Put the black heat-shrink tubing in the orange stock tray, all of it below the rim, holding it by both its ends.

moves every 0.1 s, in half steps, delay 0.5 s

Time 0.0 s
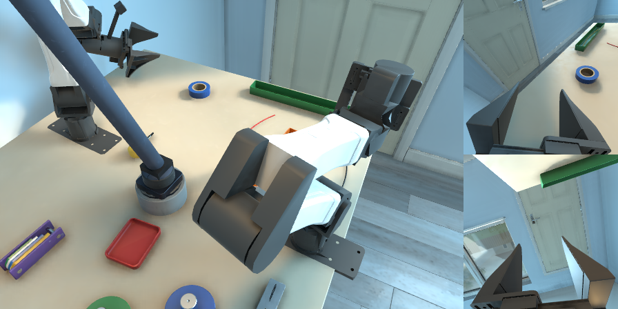C544 R578613403537523590409490540075 L447620483587536534516544412075

hold
R500504500496500500500 L519496495510512508500
R499512497488498502500 L549492486524528521500
R499514493481498503500 L576486477538546533500
R497512492480496502500 L589480472549556538500
R497510490478496502500 L592480464554562537500
R496510488478494502500 L588484458553562535500
R495510487478494502500 L588488449552566532500
R493510486480494502496 L583490445552568530496
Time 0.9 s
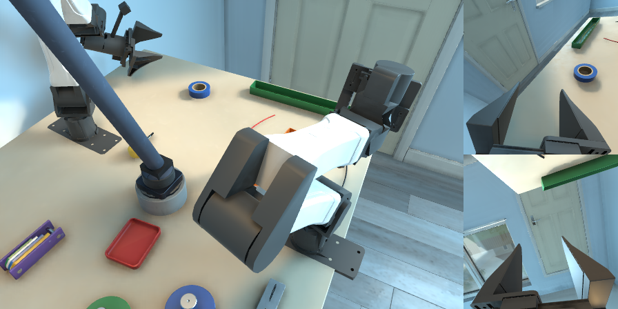C544 R578615402537527589409490540075 L452620482587540528505550414075

R493510484480494502500 L580492442551568528500
R493510484480494502495 L574496442550568527495
R493510484480494502500 L569500437548570524500
R493510484480494502493 L565502436547572522493
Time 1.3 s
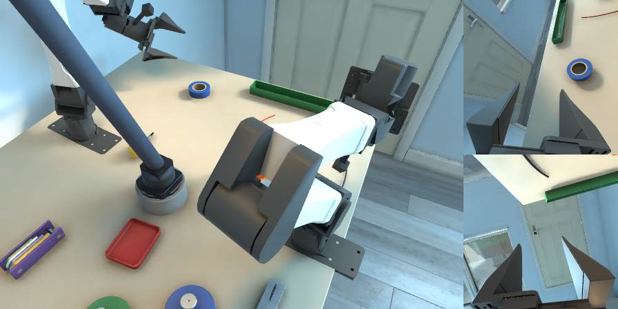C544 R577618400534539586408493539075 L467618476585552512466570437075

R492510484480492502500 L562504433548572520500
R492510484480492501493 L560504434549574518493
R492510484480492501500 L554508436548574515500
R492512484480492502493 L550512436546576514493
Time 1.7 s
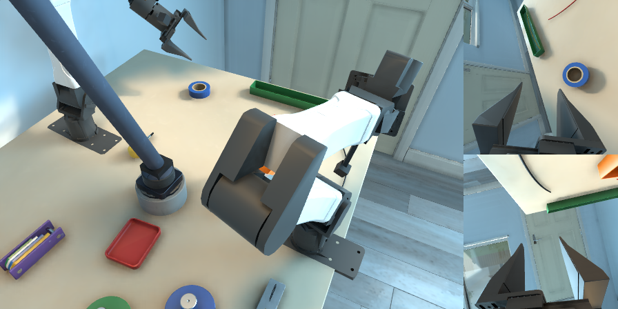C544 R575621397530550581407496537066 L481616466577563497437575480066

R492512484481492503500 L546514435546576514500
R493510484481492503495 L543514438544576514495
R493510484482492501500 L542514439544576509500
R493512486482492501497 L539514441545576507497
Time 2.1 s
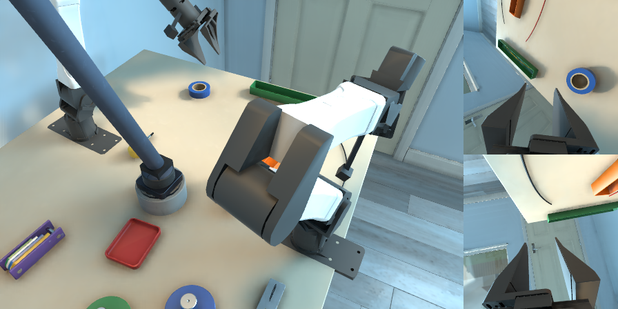C544 R574624394526560576406498533052 L493616456567573487432568529052

R493514486481490503500 L538516440543578507500
R492516488481490503500 L536518443543578507500
R494516489481490503500 L533520446542578504500
R494516489482490501500 L528522447542578504500
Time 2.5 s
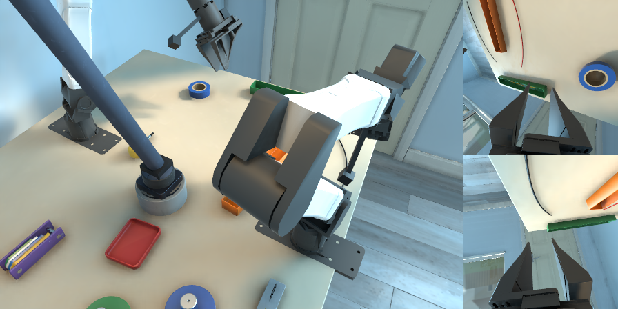C544 R572626392521568571405499530040 L500617446556581481447552567040

R495516491482490501500 L526524448540578503500
R495516491484490502500 L524524452538578503500
R496512494488492504500 L520520463530562501500
L512514477519538501500
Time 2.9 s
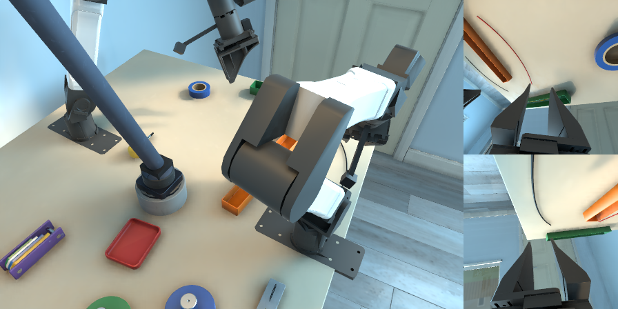C544 R570630389516576563403500524037 L507620435543588480488527596037

L507508488508518501500
R501496503498498499500 L504504495504508502500
hold
hold
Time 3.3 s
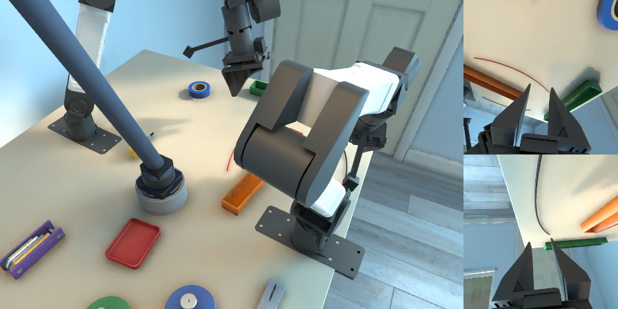C544 R569633387511582557402500520037 L511623428534592483527507596037

R501498503499498497495
R501508509499496497500
R499518517499492497496
R499530517498488499500
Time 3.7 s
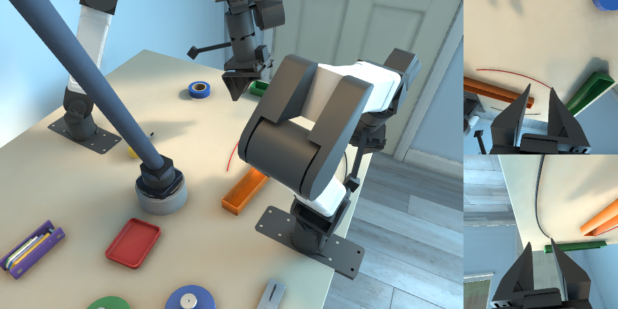C544 R569634386509584554402499518037 L512625425532594485543500590037

R498540510496488498500
R497540503
R496532500
R497524501
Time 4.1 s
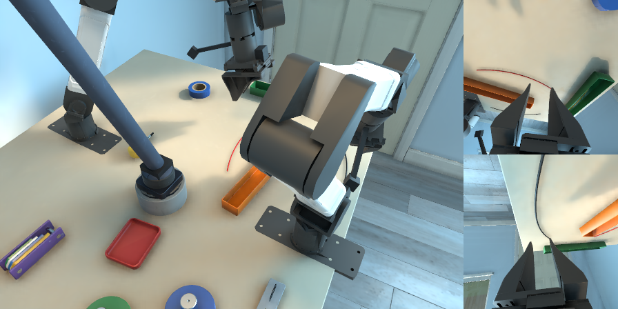C544 R569635387509584554402499517032 L512625425532594485543500590037

R497522501
R496522498
R496520498
R497518497
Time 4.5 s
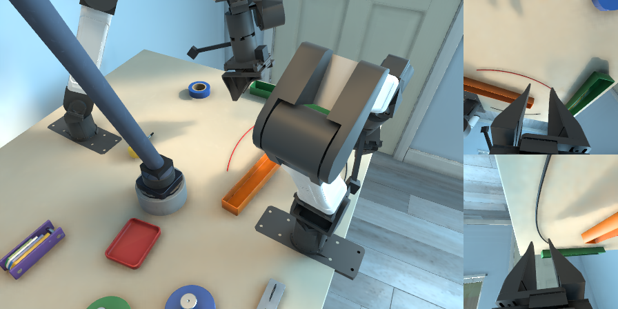C544 R569639389507584554401501512028 L512625425532594485543500590037

R499516497
R499514497
hold
hold
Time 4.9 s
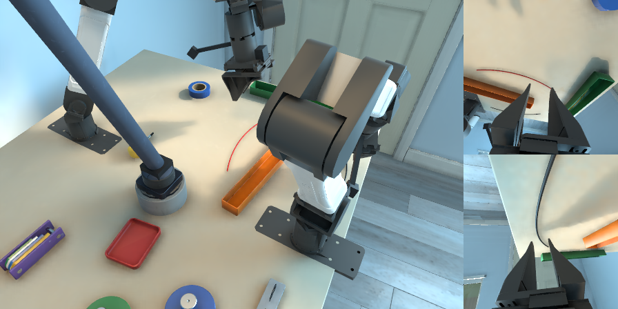C544 R569643389507584554401501511028 L512625425532594485543500590037

hold
R499512497
R499518497
hold
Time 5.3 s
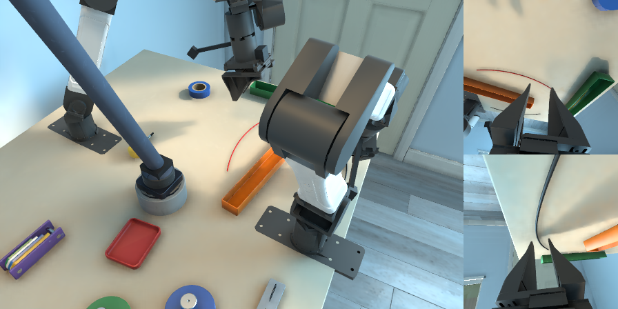C544 R569644389506584554401501511028 L512625425532594485543500590037

hold
hold
R497514497
R497518497
R497520497
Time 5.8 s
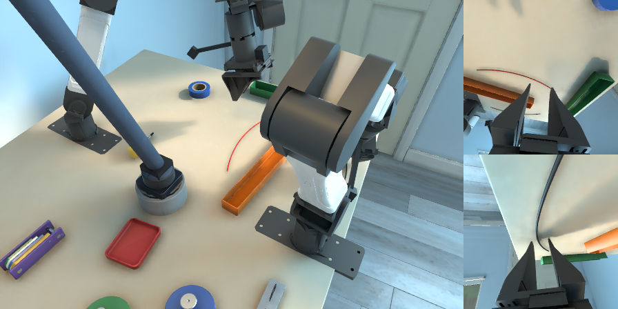C544 R569645389506584554401500511028 L512625425532594485543500590037

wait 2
R497520497500498500497
R497520497500498500496
R500520496498500499497
hold
R502520496499500497497
hold
R504518495497500497497
hold
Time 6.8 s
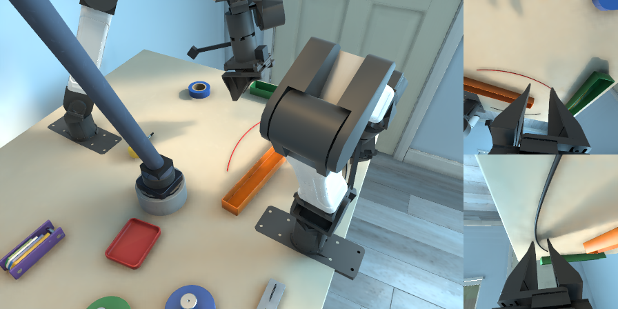C544 R568645390506584554401500511024 L512625425532594485543500590037

R506518496497500497497
hold
R504518495497500497497
hold
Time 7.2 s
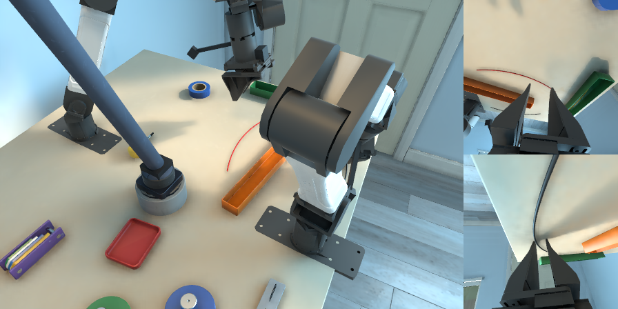C544 R568646390505584555401499510019 L512625425532594485543500590037

R505518493497500497497 L501504498
hold
R504518495497500497497
hold
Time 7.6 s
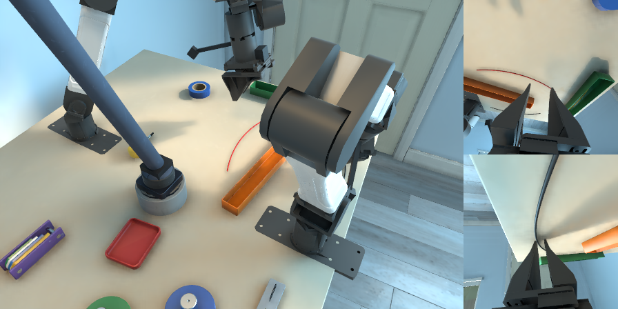C544 R568646390505584555401499510014 L512625425532594485543500590037

hold
R506508496
R507496499498500495500
R510484502500502496496
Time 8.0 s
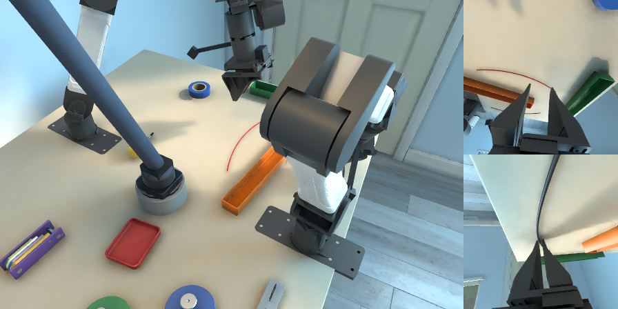C544 R568646390505583555401499511007 L512625425532594485543500590037

R514474503500502494500
R512472507
hold
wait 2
R495494522501484498500
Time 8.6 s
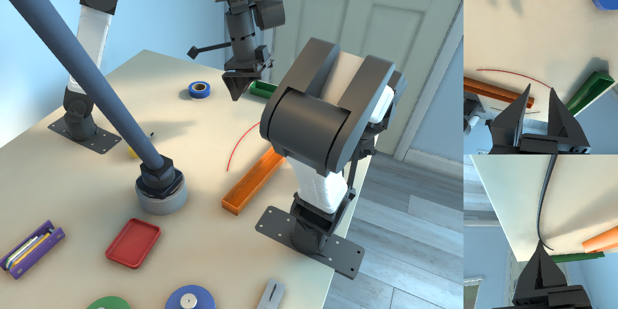C544 R568645390505584555401499510000 L512625425532594485543500590037

R483496536503466499500
R470498552502450501500
R462498560502442501500
R459496568500436500500
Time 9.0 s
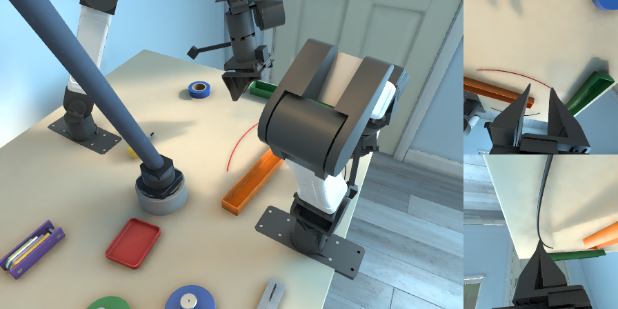C544 R569643390506584555401500511000 L512625425532594485543500590037

R458496571503434499500
R457498569502434501500
R456498566502434501500
R457498562500440500500
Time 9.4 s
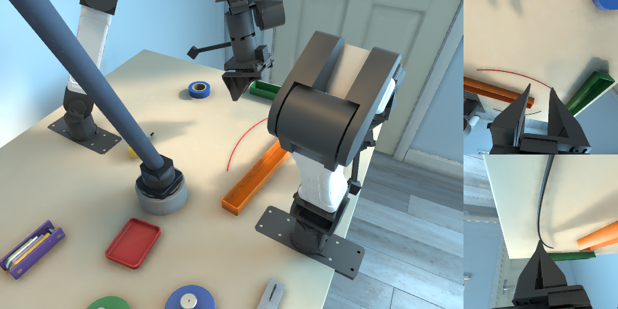C544 R567643393500584555400500500000 L512625425532594485543500590037

R462498556500446500500
R468500547500454500500
R474502537502464501500
R482508527503476499500
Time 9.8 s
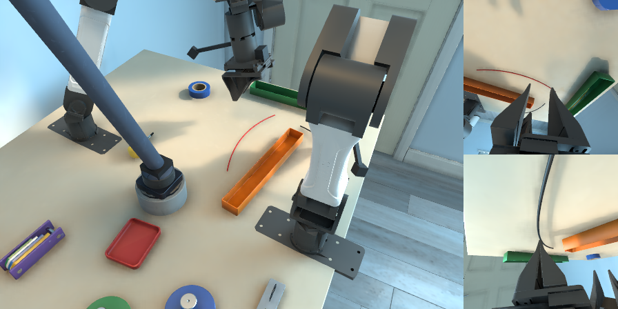C544 R559643405478583550409500459000 L512625425532594485543500590037

R492512519
R497510514501494498500
R497504512
hold
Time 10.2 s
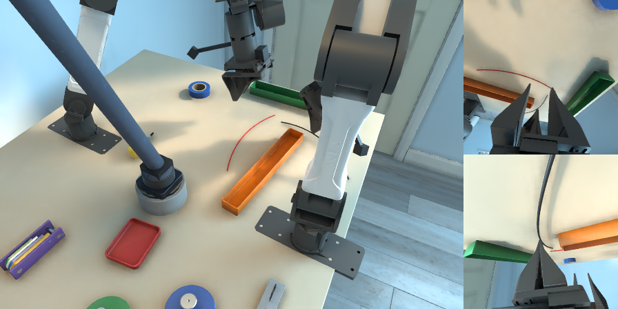C544 R553643414463584541426500432000 L512625425532594485543500590037

hold
R503478508503502499500 L511502500
R506458500501508498536 L522502500
R518444477497522497500 L540502501
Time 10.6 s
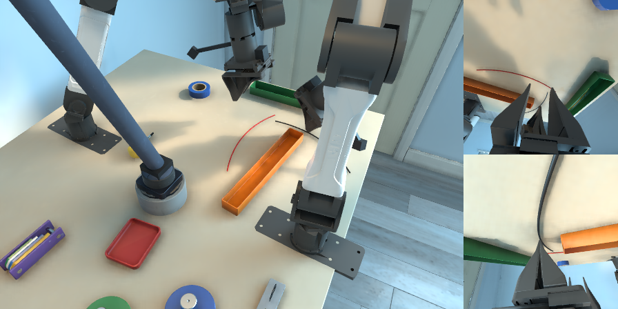C544 R551645416460584537433501426000 L512625425532594485543500590037

R532438448496538494500 L555502503
R550442419494548493500 L564504502
R562454391493552495500 L566510501
R562476376488550497500 L563522500501502503500
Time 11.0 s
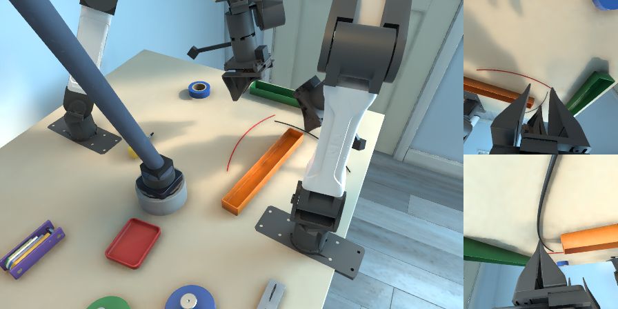C544 R551645416460584537434501425000 L512625425532594485543500590037

R554492379487544499500 L559534498
R542504398489536500500 L553546498
R531510420492528499500 L545552497
R517510449494518500500 L528542496
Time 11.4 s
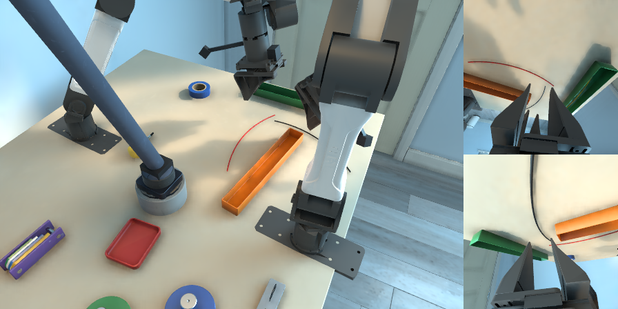C544 R555635410469585542421502438036 L521625426532594485543500590037

R506508470 L514528497
hold
hold
hold
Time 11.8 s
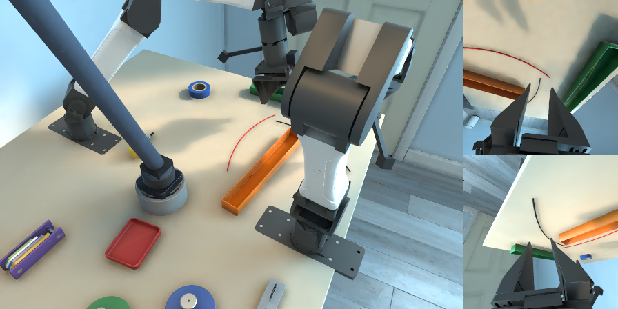C544 R566632392482588544408501462036 L531629426532594485544500590037

R499520497497500501497 L521512485500498496494
R500538504497500501496 L537518474499498493489
R501556507 L543522468498498488500
R501562507496502500497 L540522471498496488495
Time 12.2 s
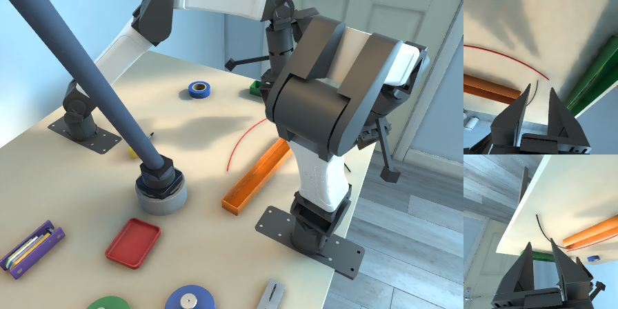C544 R568633386486589544405500469036 L534633426530594484544500590037

R499552502 L531524476498496488500
R498536499497500501497 L518534482497496492500
R496524498 L505538487
R496520498497500501497 L501528492
R496518498 L503516493
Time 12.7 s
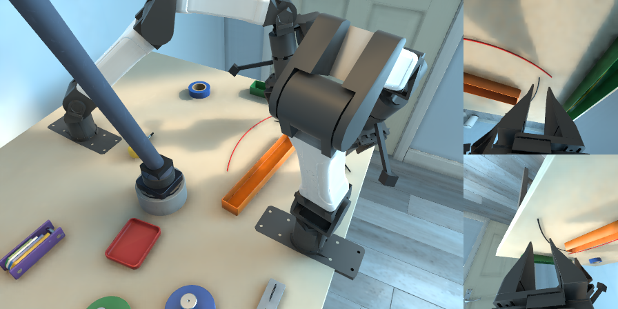C544 R569637387486589544405500469032 L538635423534593484544500590026

R496518498 L503514493
R496516498 L501520492
R497516497 L499526491
R497516497 L499534491
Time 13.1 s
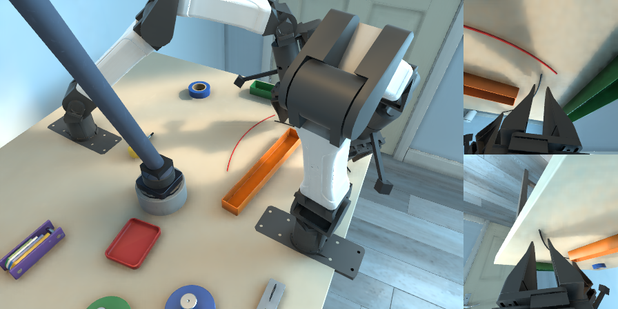C544 R569643388486589543405500469026 L542639420539591484541498591021

R497516497500500500497 L499540493
L499542493
hold
hold
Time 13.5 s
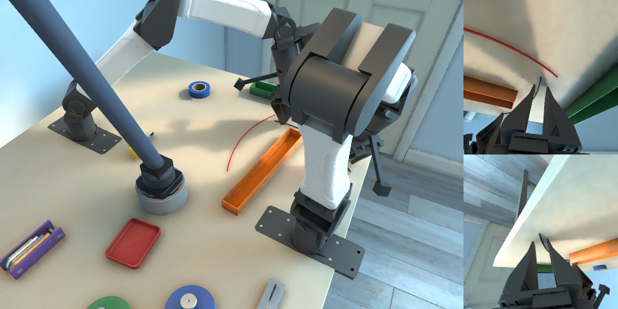C544 R569645388486589543405499469023 L543640420540590484541498591021

hold
hold
R499516497498500499497 L499542493498502504497
R499516497498500499496
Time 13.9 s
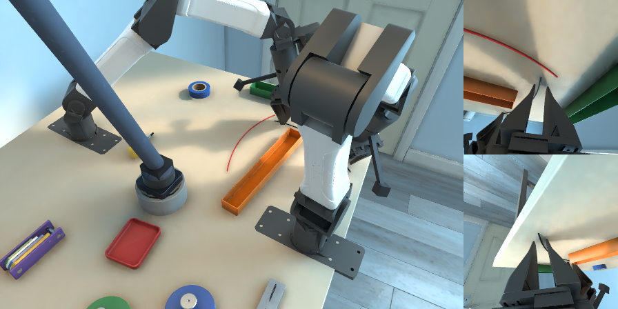C544 R568645388486589543405499470020 L543640420541590484541497591021

R501516498 L497540490498502504497
R503516499499500497497
L497542490496502505497
R504516500500498496497
L497542490498502506497
R506516500500498496497
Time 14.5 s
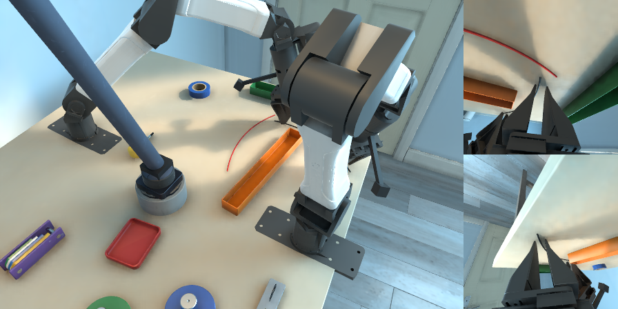C544 R568645388485589543405498470016 L543640420542590485541497591018

L497540492498502506497
R508516501500498494497
L495542491498502506497
hold
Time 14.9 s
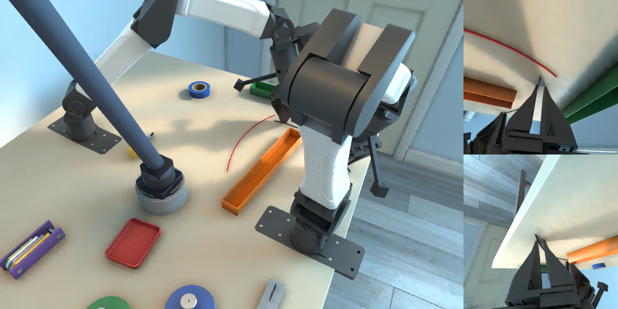C544 R567645387484589543405497470011 L543640420542589485541496591012

R508508501 L495532491
R508490501 L494512493
R508470501 L494488493
R510448502 L496464494
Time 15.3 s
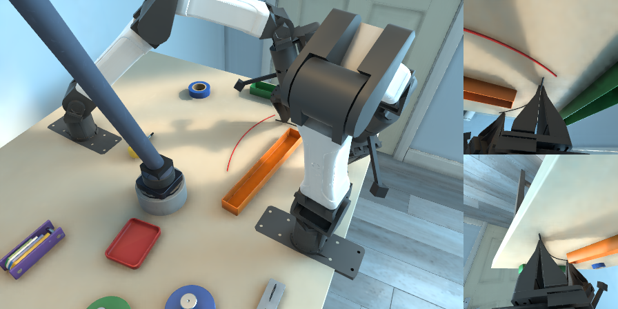C544 R567645388484589543405497470000 L543640420542589485541496591003

R512432507 L500446494
R513428512 L505438493
R508444507 L500446494
R505464504 L500468494
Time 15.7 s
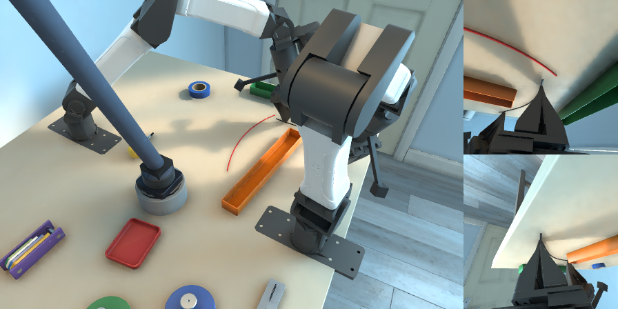C544 R567645387484589542405497470000 L543639420542589485541496591000

hold
hold
hold
hold
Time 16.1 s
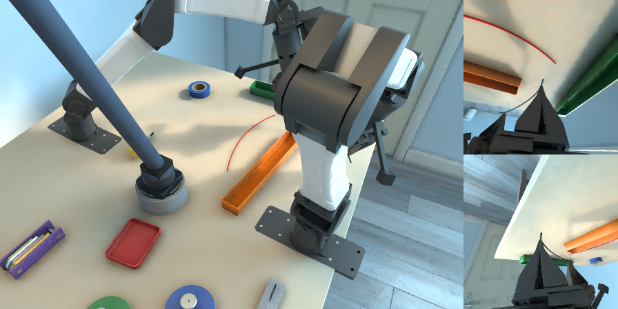C544 R568635388485589542405498470000 L543630421541590484541497591000

R494486510501500498500 L491498505499504502500
R482482517501502498500 L482488518502506501500
R470472525503504497500 L473478524504510502500
R462464530503506497500 L464468531503512503500
R452458532503508497500 L461456538504516502500
R440456531502510496500 L458452539506520500500
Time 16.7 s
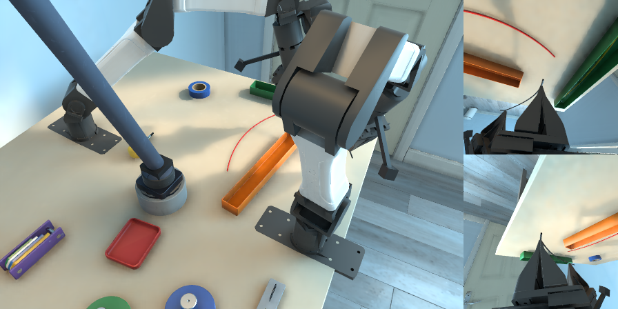C544 R568633388485589542405498470000 L543626421541590484541497591000

R430456523501512498500 L460448533509526499500
R422456516501516498500 L463448528511532500500
R422458505501518498500 L465450522513536501500
R422460494501520498500 L473450517513538499500
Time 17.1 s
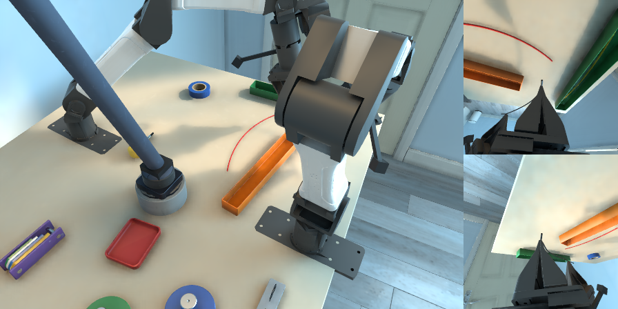C544 R563631390485589542404498471000 L539625424539591484546496589000

R426464485500522500500 L480450507514540497500
R430470480500522500500 L484454498515540495500
R436474476500524500500 L488460493517540496500
R442478474500524500500 L491468485515542495500
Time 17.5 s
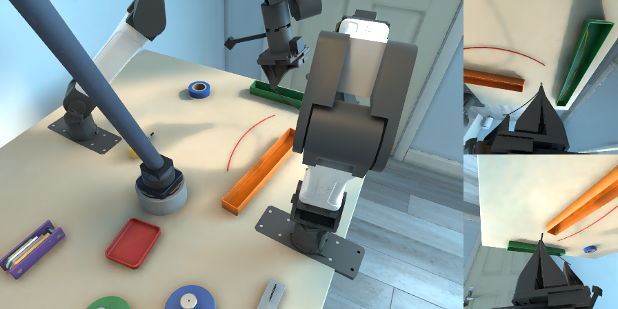C544 R552624394489590543403499477000 L533619430535592484558493581000

R445482471500524500500 L495476474514542497500
R448486468500524500500 L498480469514544497500
R451490467500526500500 L495488464514542497500
R452494465500526500500 L495494464513542499500
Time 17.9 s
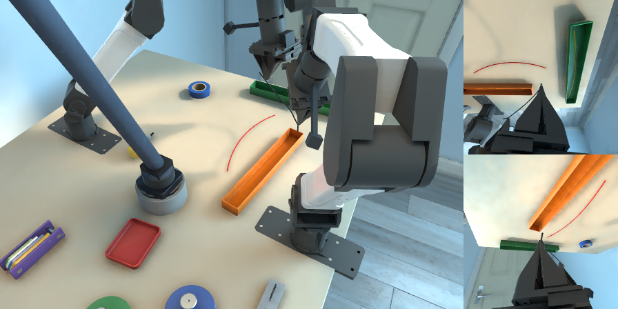C544 R539620392494590543401499489000 L528614431529594483575489565000

R453498466500526500500 L501504461513542499500
R458502465498526499500 L509508458512542496500
R461510464496528498500 L515512452512544496500
R462516465494528498500 L521514448511544494500
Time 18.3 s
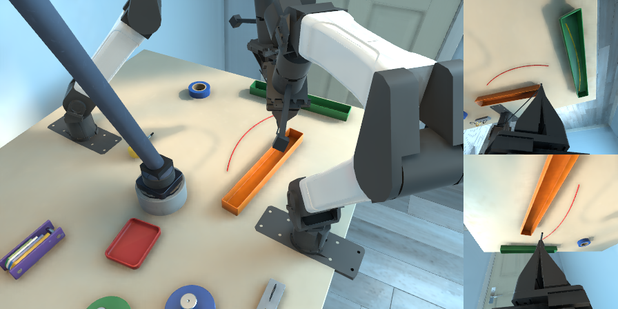C544 R529618387500591543400499502000 L528612428525596485588484545000

R468520463494528498500 L523522444511544494500
R471526460495528496500 L521532444510542497500
R474530457497528497500 L522532442510542496500
R477536456497528497500 L522534442510542496500
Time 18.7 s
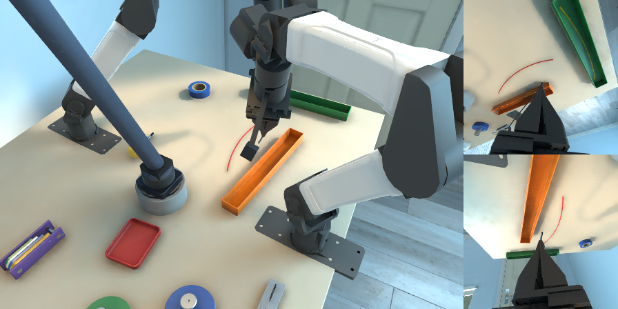C544 R522618381506591541401499517000 L528614422521597486596482521000

R481540456497528497500 L522544440510542497500
R481540456497528497500 L523546438510542497500
R486540460497524497500 L526546442508538497500
R488536465498520499500 L523546449507532499500
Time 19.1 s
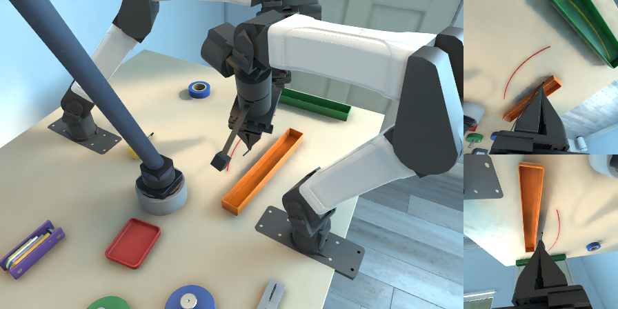C544 R516621375513592537405500532000 L532617413520597486598479495000

R491534470497516501500 L522542462508524497500
R489528478497512501500 L518538471505518498500
R491520485 L515528485505512498500
L511520494
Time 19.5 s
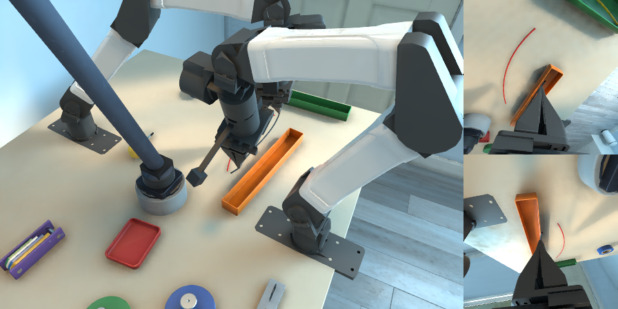C544 R512626369518592534411501546000 L536621405520597486594477474000

R496508494
R496508494
hold
hold
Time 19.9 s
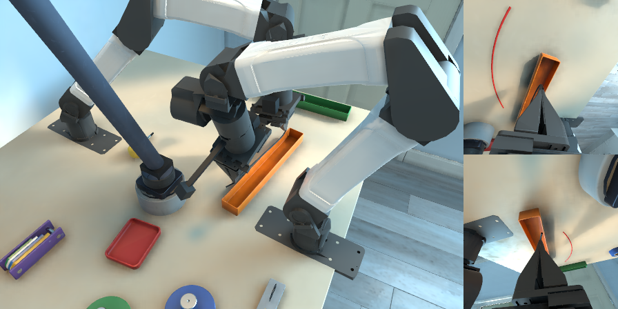C544 R510631364522592532417501556000 L539626396520597485587476457000

hold
hold
hold
hold
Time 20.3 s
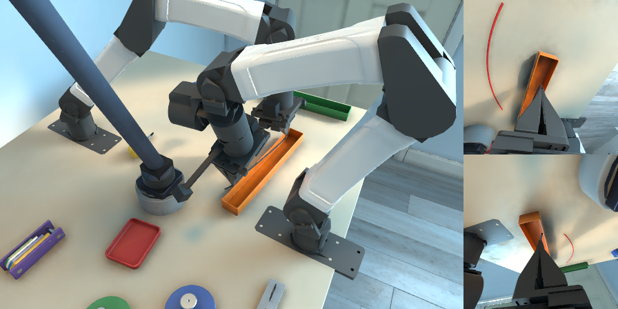C544 R509633363523592531418501558000 L540628394519597485585476454000

hold
hold
hold
hold
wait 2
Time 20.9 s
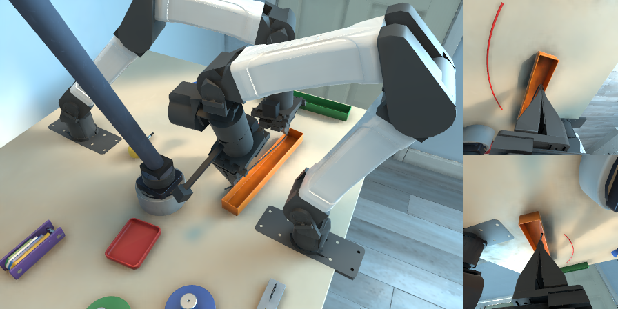C544 R509633363523592531418501558000 L540628394519597485585476454000

hold
hold
hold
hold
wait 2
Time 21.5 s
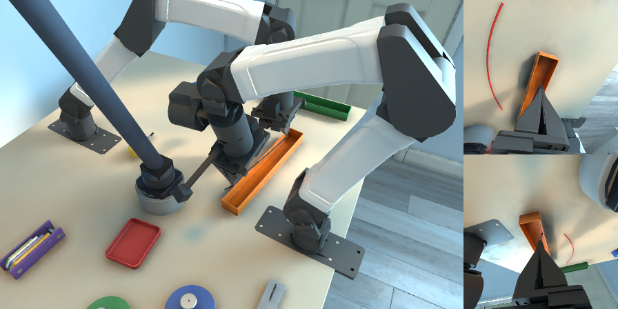C544 R509633363523592531418501558000 L540628394519597485585476454000

hold
hold
hold
hold
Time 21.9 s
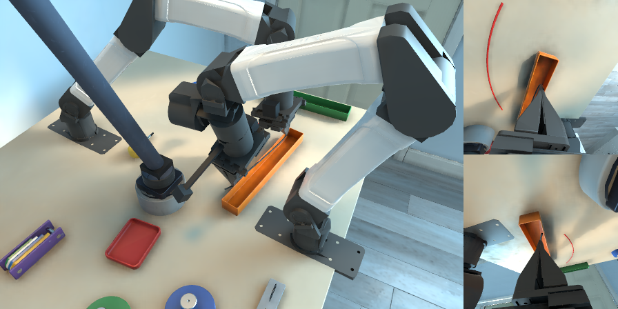C544 R509633363523592531418501558000 L540628394519597485585476454000

hold
hold
hold
hold
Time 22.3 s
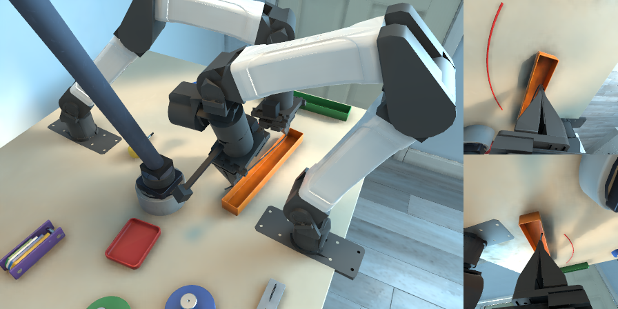C544 R509633363523592531418501558000 L540628394519597485585476454000

hold
hold
hold
hold
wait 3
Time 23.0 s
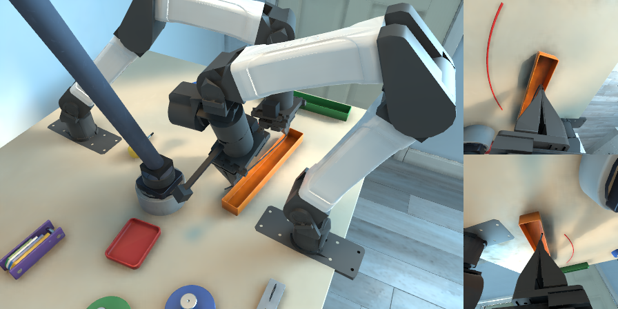C544 R509633363523592531418501558000 L540628394519597485585476454000

hold
hold
hold
hold
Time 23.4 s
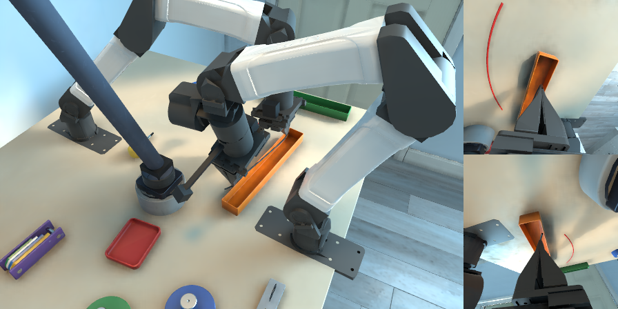C544 R509633363523592531418501558000 L540628394519597485585476454000

hold
hold
hold
hold
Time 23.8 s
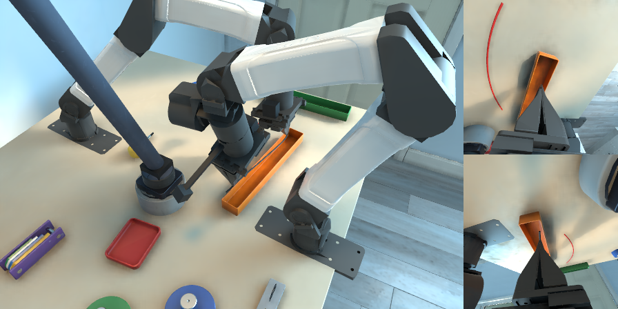C544 R509633363523592531418501558000 L540628394519597485585476454000

hold
hold
hold
hold
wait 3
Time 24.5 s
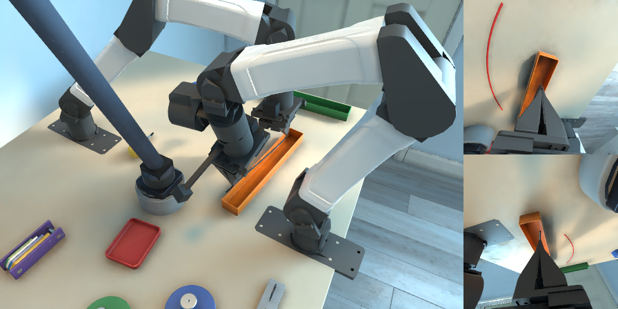C544 R509633363523592531418501558000 L540628394519597485585476454000

hold
hold
hold
hold
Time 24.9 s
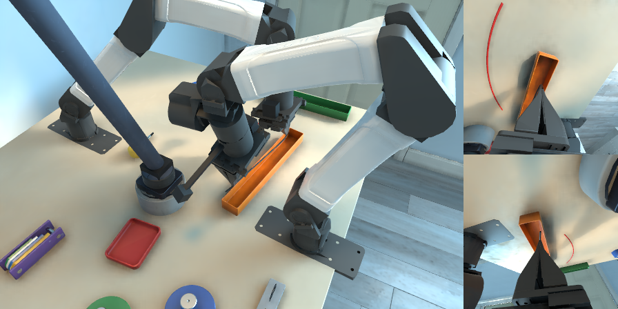C544 R509633363523592531418501558000 L540628394519597485585476454000

hold
hold
hold
hold
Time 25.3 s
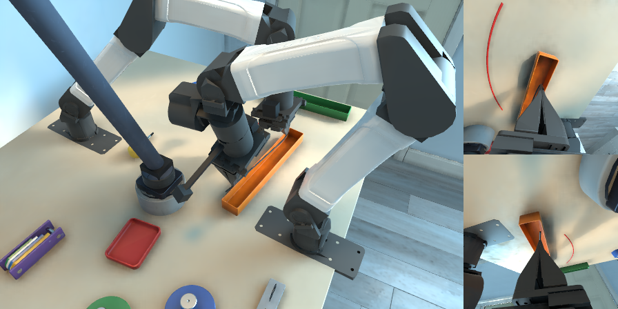C544 R509633363523592531418501558000 L540628394519597485585476454000

hold
hold
hold
hold
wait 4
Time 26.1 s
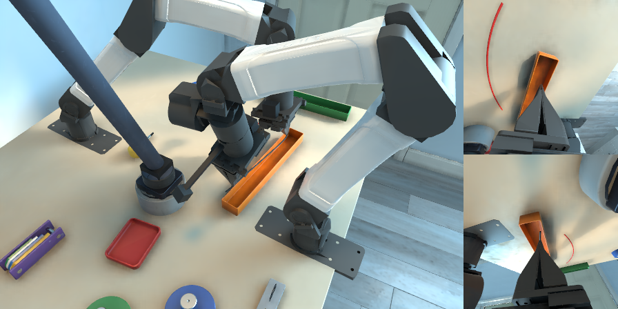C544 R509633363523592531418501558000 L540628394519597485585476454000

hold
hold
hold
hold
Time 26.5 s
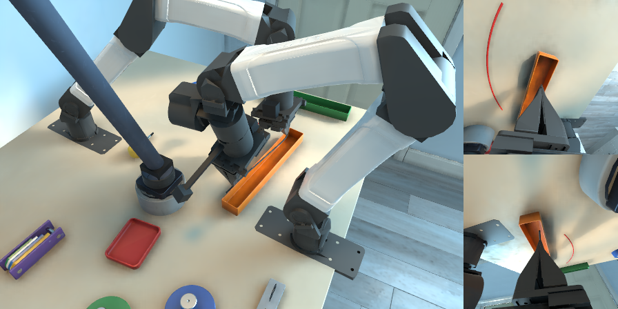C544 R509633363523592531418501558000 L540628394519597485585476454000

hold
hold
hold
hold
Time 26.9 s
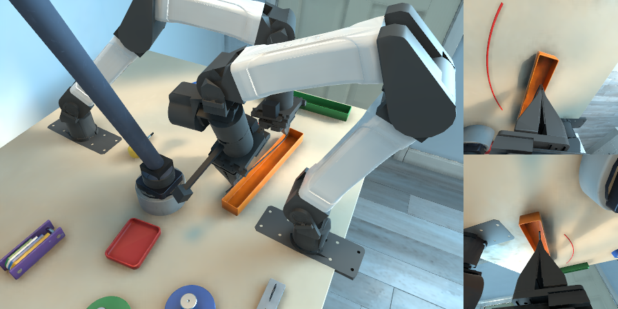C544 R509633363523592531418501558000 L540628394519597485585476454000

hold
hold
hold
hold
hold
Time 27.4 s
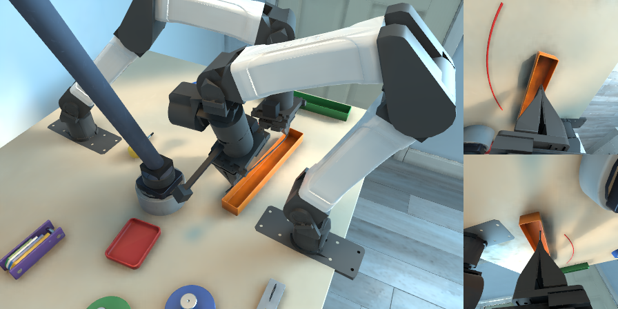C544 R509633363523592531418501558000 L540628394519597485585476454000

hold
hold
hold
hold
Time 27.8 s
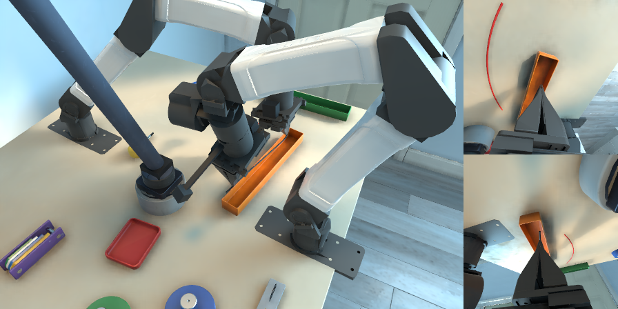C544 R509633363523592531418501558000 L540628394519597485585476454000

hold
hold
hold
hold
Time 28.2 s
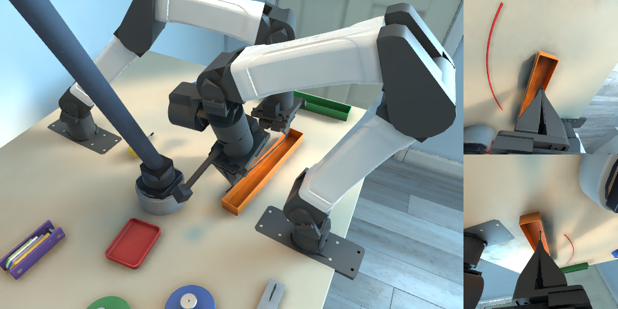C544 R509633363523592531418501558000 L540628394519597485585476454000

hold
hold
hold
hold
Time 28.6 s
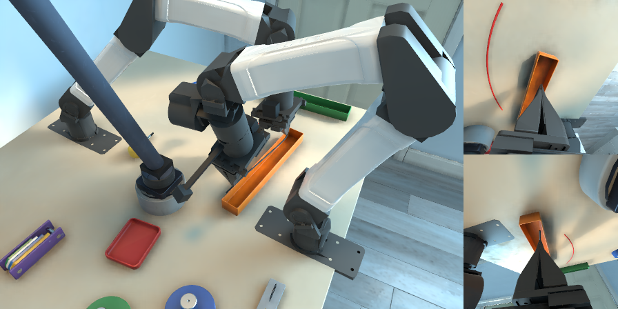C544 R509633363523592531418501558000 L540628394519597485585476454000

hold
hold
hold
hold
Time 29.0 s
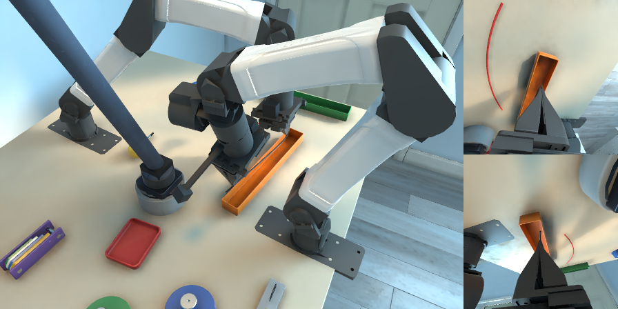C544 R509633363523592531418501558000 L540628394519597486585476454000

hold
hold
hold
hold
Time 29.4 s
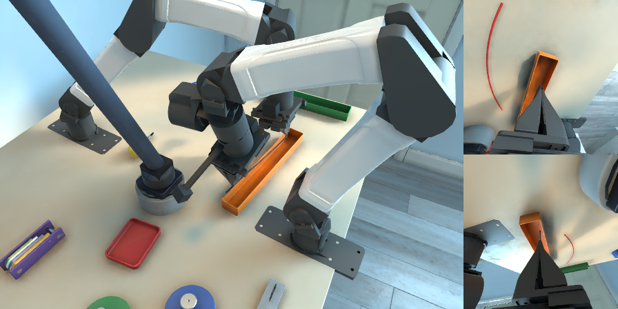C544 R509633363523592531418501558000 L540628394519597486585476454000

hold
hold
hold
hold
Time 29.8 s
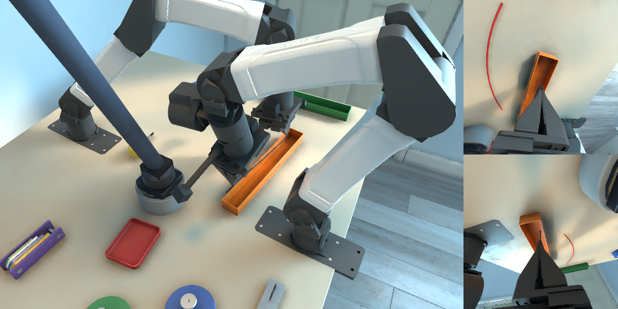C544 R509633363523592531418501558000 L540628394519597486585476454000

hold
hold
hold
hold
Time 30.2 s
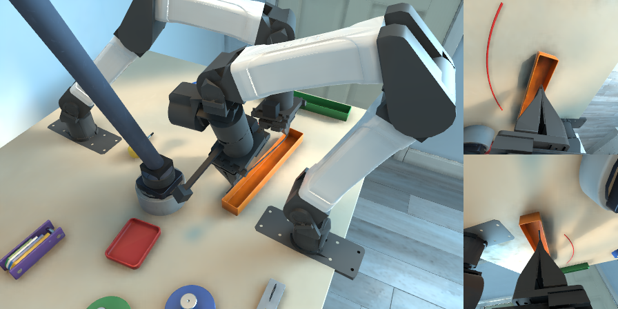C544 R509633363523592531418501558000 L540628394519597486585476454000

hold
hold
hold
hold
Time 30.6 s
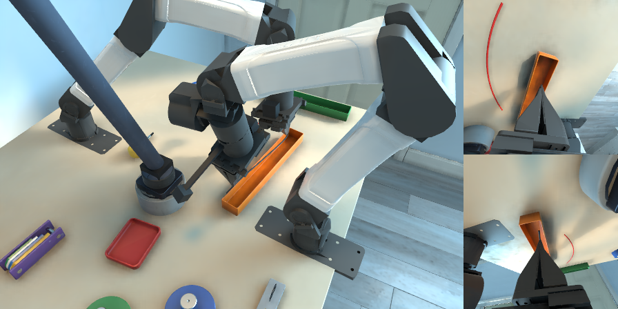C544 R509633363523592531418501558000 L540628394519597486585476454000

hold
hold
hold
hold
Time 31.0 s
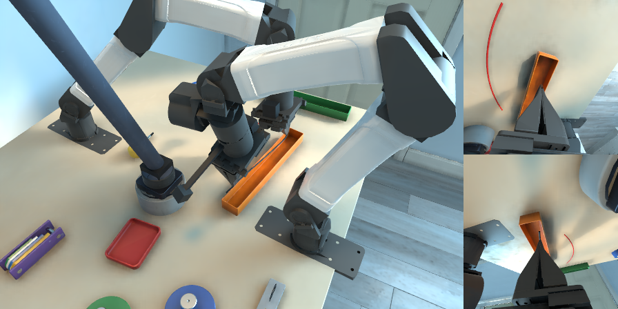C544 R509633363523592531418501558000 L540628394519597486585476454000

hold
hold
hold
hold
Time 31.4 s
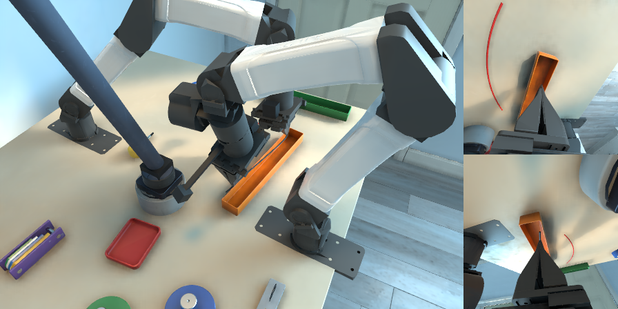C544 R509633363523592531418501558000 L540628394519597486585476454000

hold
hold
hold
hold
hold
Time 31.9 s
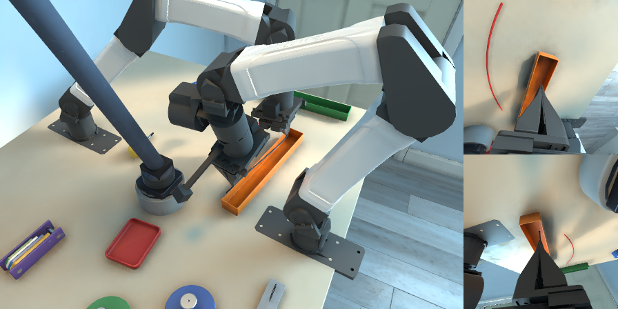C544 R509633363523592531418501558000 L540628394519597486585476454000

hold
hold
hold
hold
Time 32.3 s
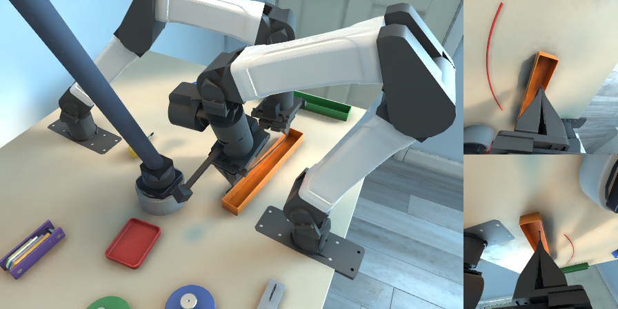C544 R509633363523592531418501558000 L540628394519597486585476454000

hold
hold
hold
hold
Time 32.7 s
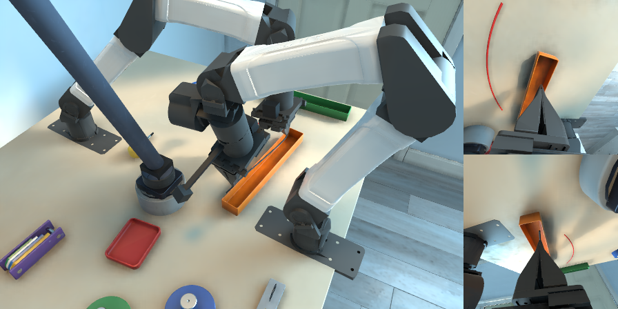C544 R509633363523592531418501558000 L540628394519597486585476454000

hold
hold
R499504497 L508512501
R505508498498500504500 L516518498
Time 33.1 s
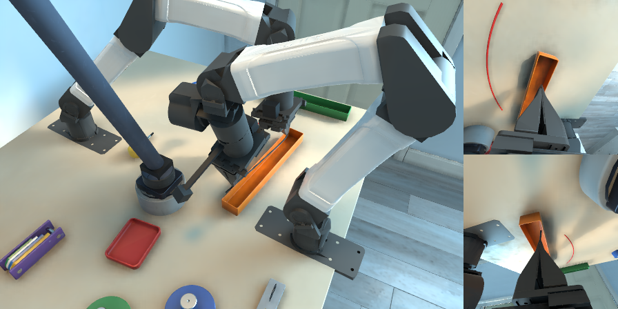C544 R509633363523592531418501558000 L540628394519597486585476454000

R513516501 L524524495504502500500
R517524501 L527532492
R516530502498500504500 L521538491
R509534499 L516544493
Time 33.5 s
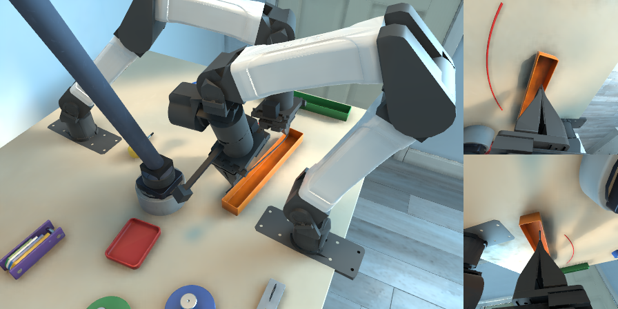C544 R509633363523592531418501558000 L540628394519597486585476454000

R504536500 L510548496
R501532498 L503554499
R501530498 L496554498
R501526498 L496546498
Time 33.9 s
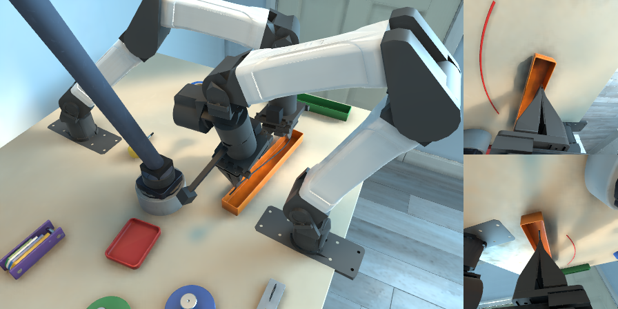C544 R511635363523592531418501558000 L542631393519597486585477453000

R503522497 L496538500
R503516497 L492536499
hold
hold
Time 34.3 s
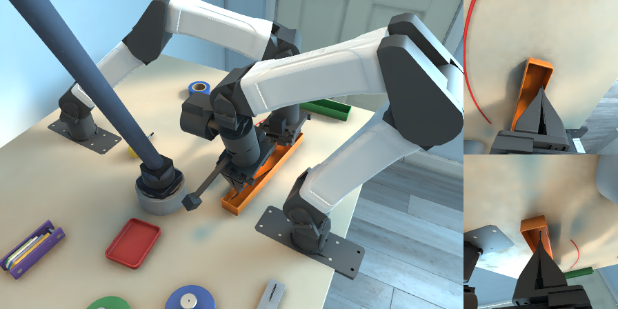C544 R512640364521593531418499558000 L544637393521597486585475453000

hold
hold
hold
hold
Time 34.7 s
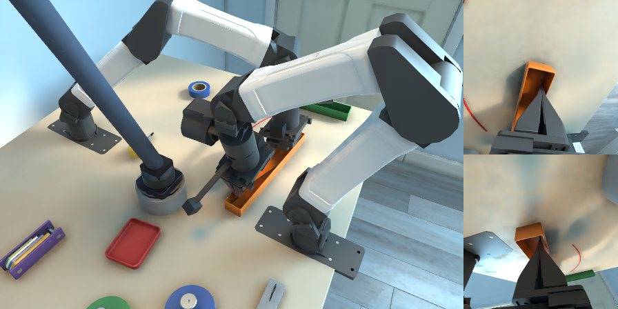C544 R512643364521593531418499558000 L545639393523596486584473453000

hold
hold
hold
hold
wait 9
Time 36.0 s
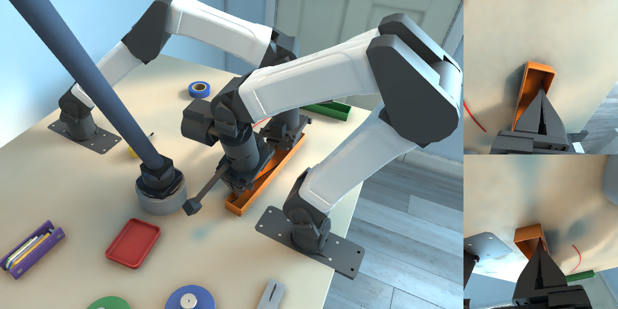C544 R512643364521593531418499558000 L546639392524596486584473453000

hold
hold
hold
hold
hold
hold
hold
hold
hold
hold
hold
hold
hold
hold
hold
hold
hold
hold
hold
hold
hold
hold
hold
hold
hold
hold
hold
hold
hold
hold
hold
hold
hold
hold
hold
hold
hold
hold
L482538501
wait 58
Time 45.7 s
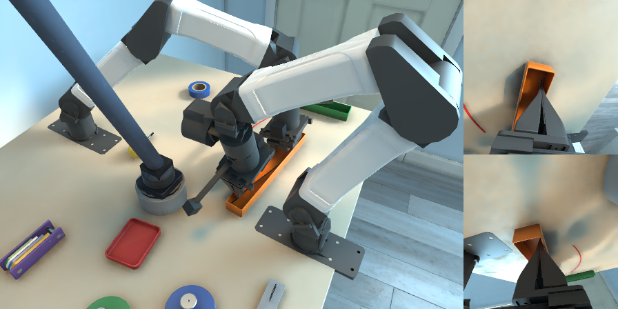C544 R512643364521593531418499558000 L546639392524596487584472453000

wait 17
R500500500500500500500 L500500500500500500500
hold
R501500503500500500500
hold
R502500501
hold
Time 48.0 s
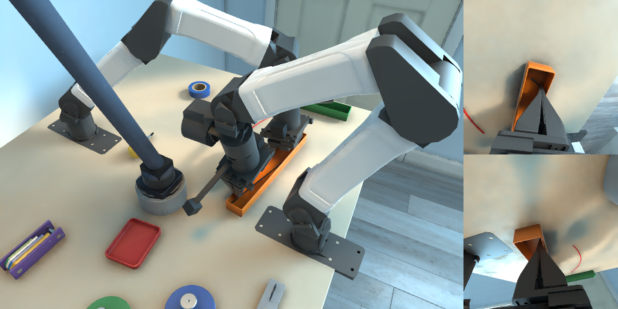C544 R512643364521593531418499558000 L546638393525596486583471453000

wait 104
R503500499 L496496498
R503500497500500500512 L496490498499500502512
hold
L499492497
R505502498 L502492496500500500500
R505498498 L500490496
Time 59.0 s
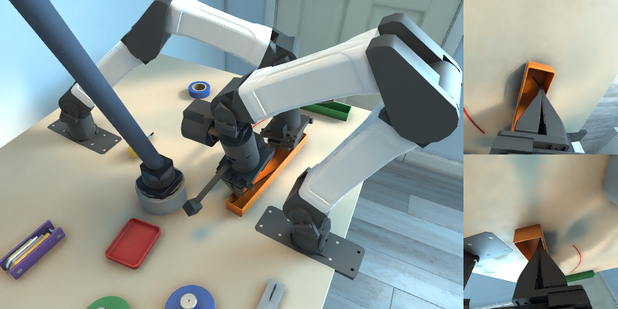C544 R512643364521593531418499558000 L547638393525596487583471453000

R503486497 L503478499
R503468499 L503464499
R498444504 L503442499
R491424507 L501430503499500497500
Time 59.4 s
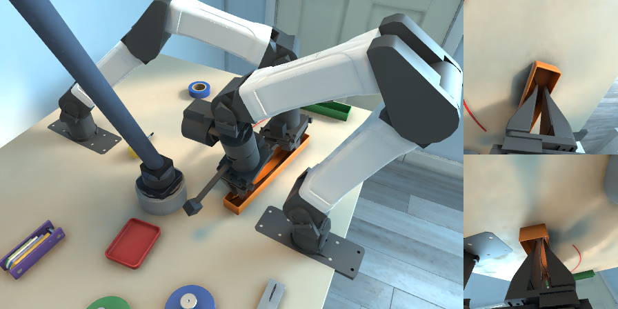C544 R512643364521593532418499557012 L546638393524596487584472453012

R487414505507500509500 L496418516499496493500
R484412502510500513528 L488410530499492487528
R480414496515502517500 L472398551498486480500
R473422491516500519539 L458390571497480475539
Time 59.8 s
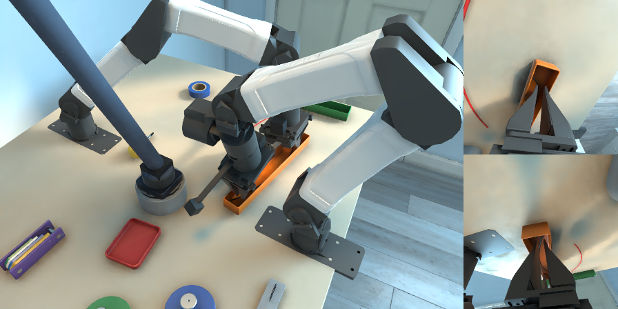C544 R513642363522593531418500558012 L546635393524596487584473453012

R471434486516500519500 L445398588498478473500
R474444485515500517500 L440416588499480476500
R480462490511502511500 L452450565498486484500
L471478534499492493500
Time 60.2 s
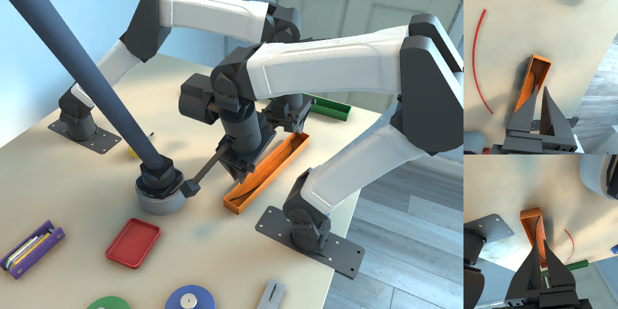C544 R511629364519593533418496557021 L545624395527595487584470454021

hold
hold
hold
hold
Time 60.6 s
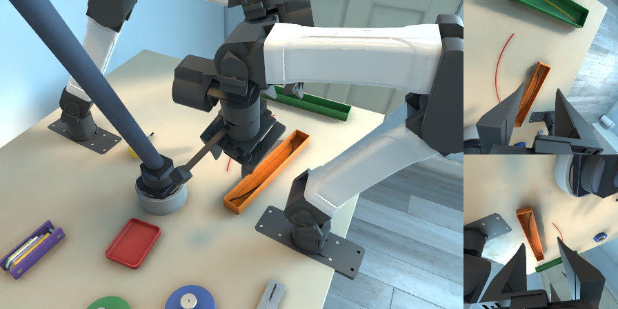C544 R507618362509591540419483556060 L538607407542590490583458464060

hold
hold
hold
hold
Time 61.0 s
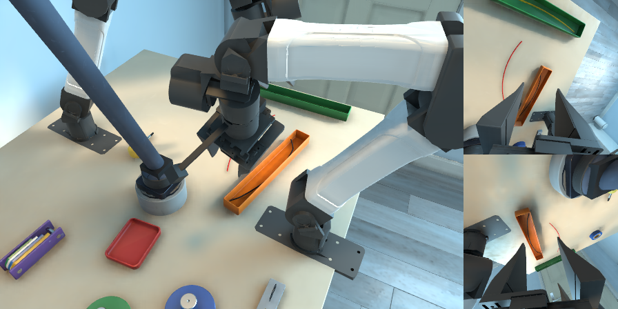C544 R506617361508591542420481557060 L534605411544589490583455466060

hold
hold
hold
hold
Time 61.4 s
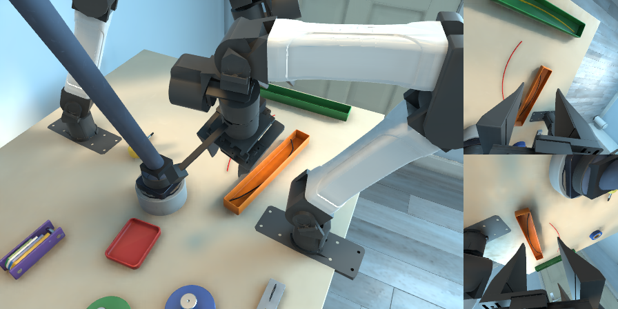C544 R506617361508591542420481557060 L534605411544589490583455466060

hold
hold
hold
hold
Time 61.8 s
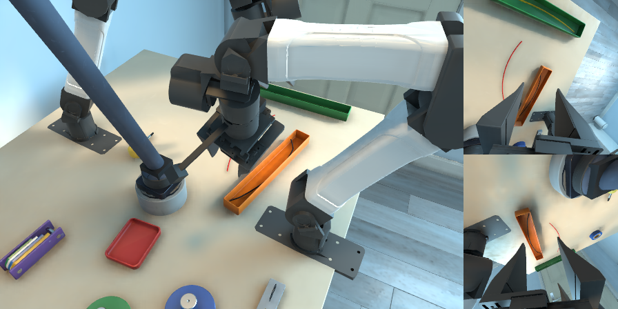C544 R506616361508591542420481557060 L534605411544589490583455466060

done
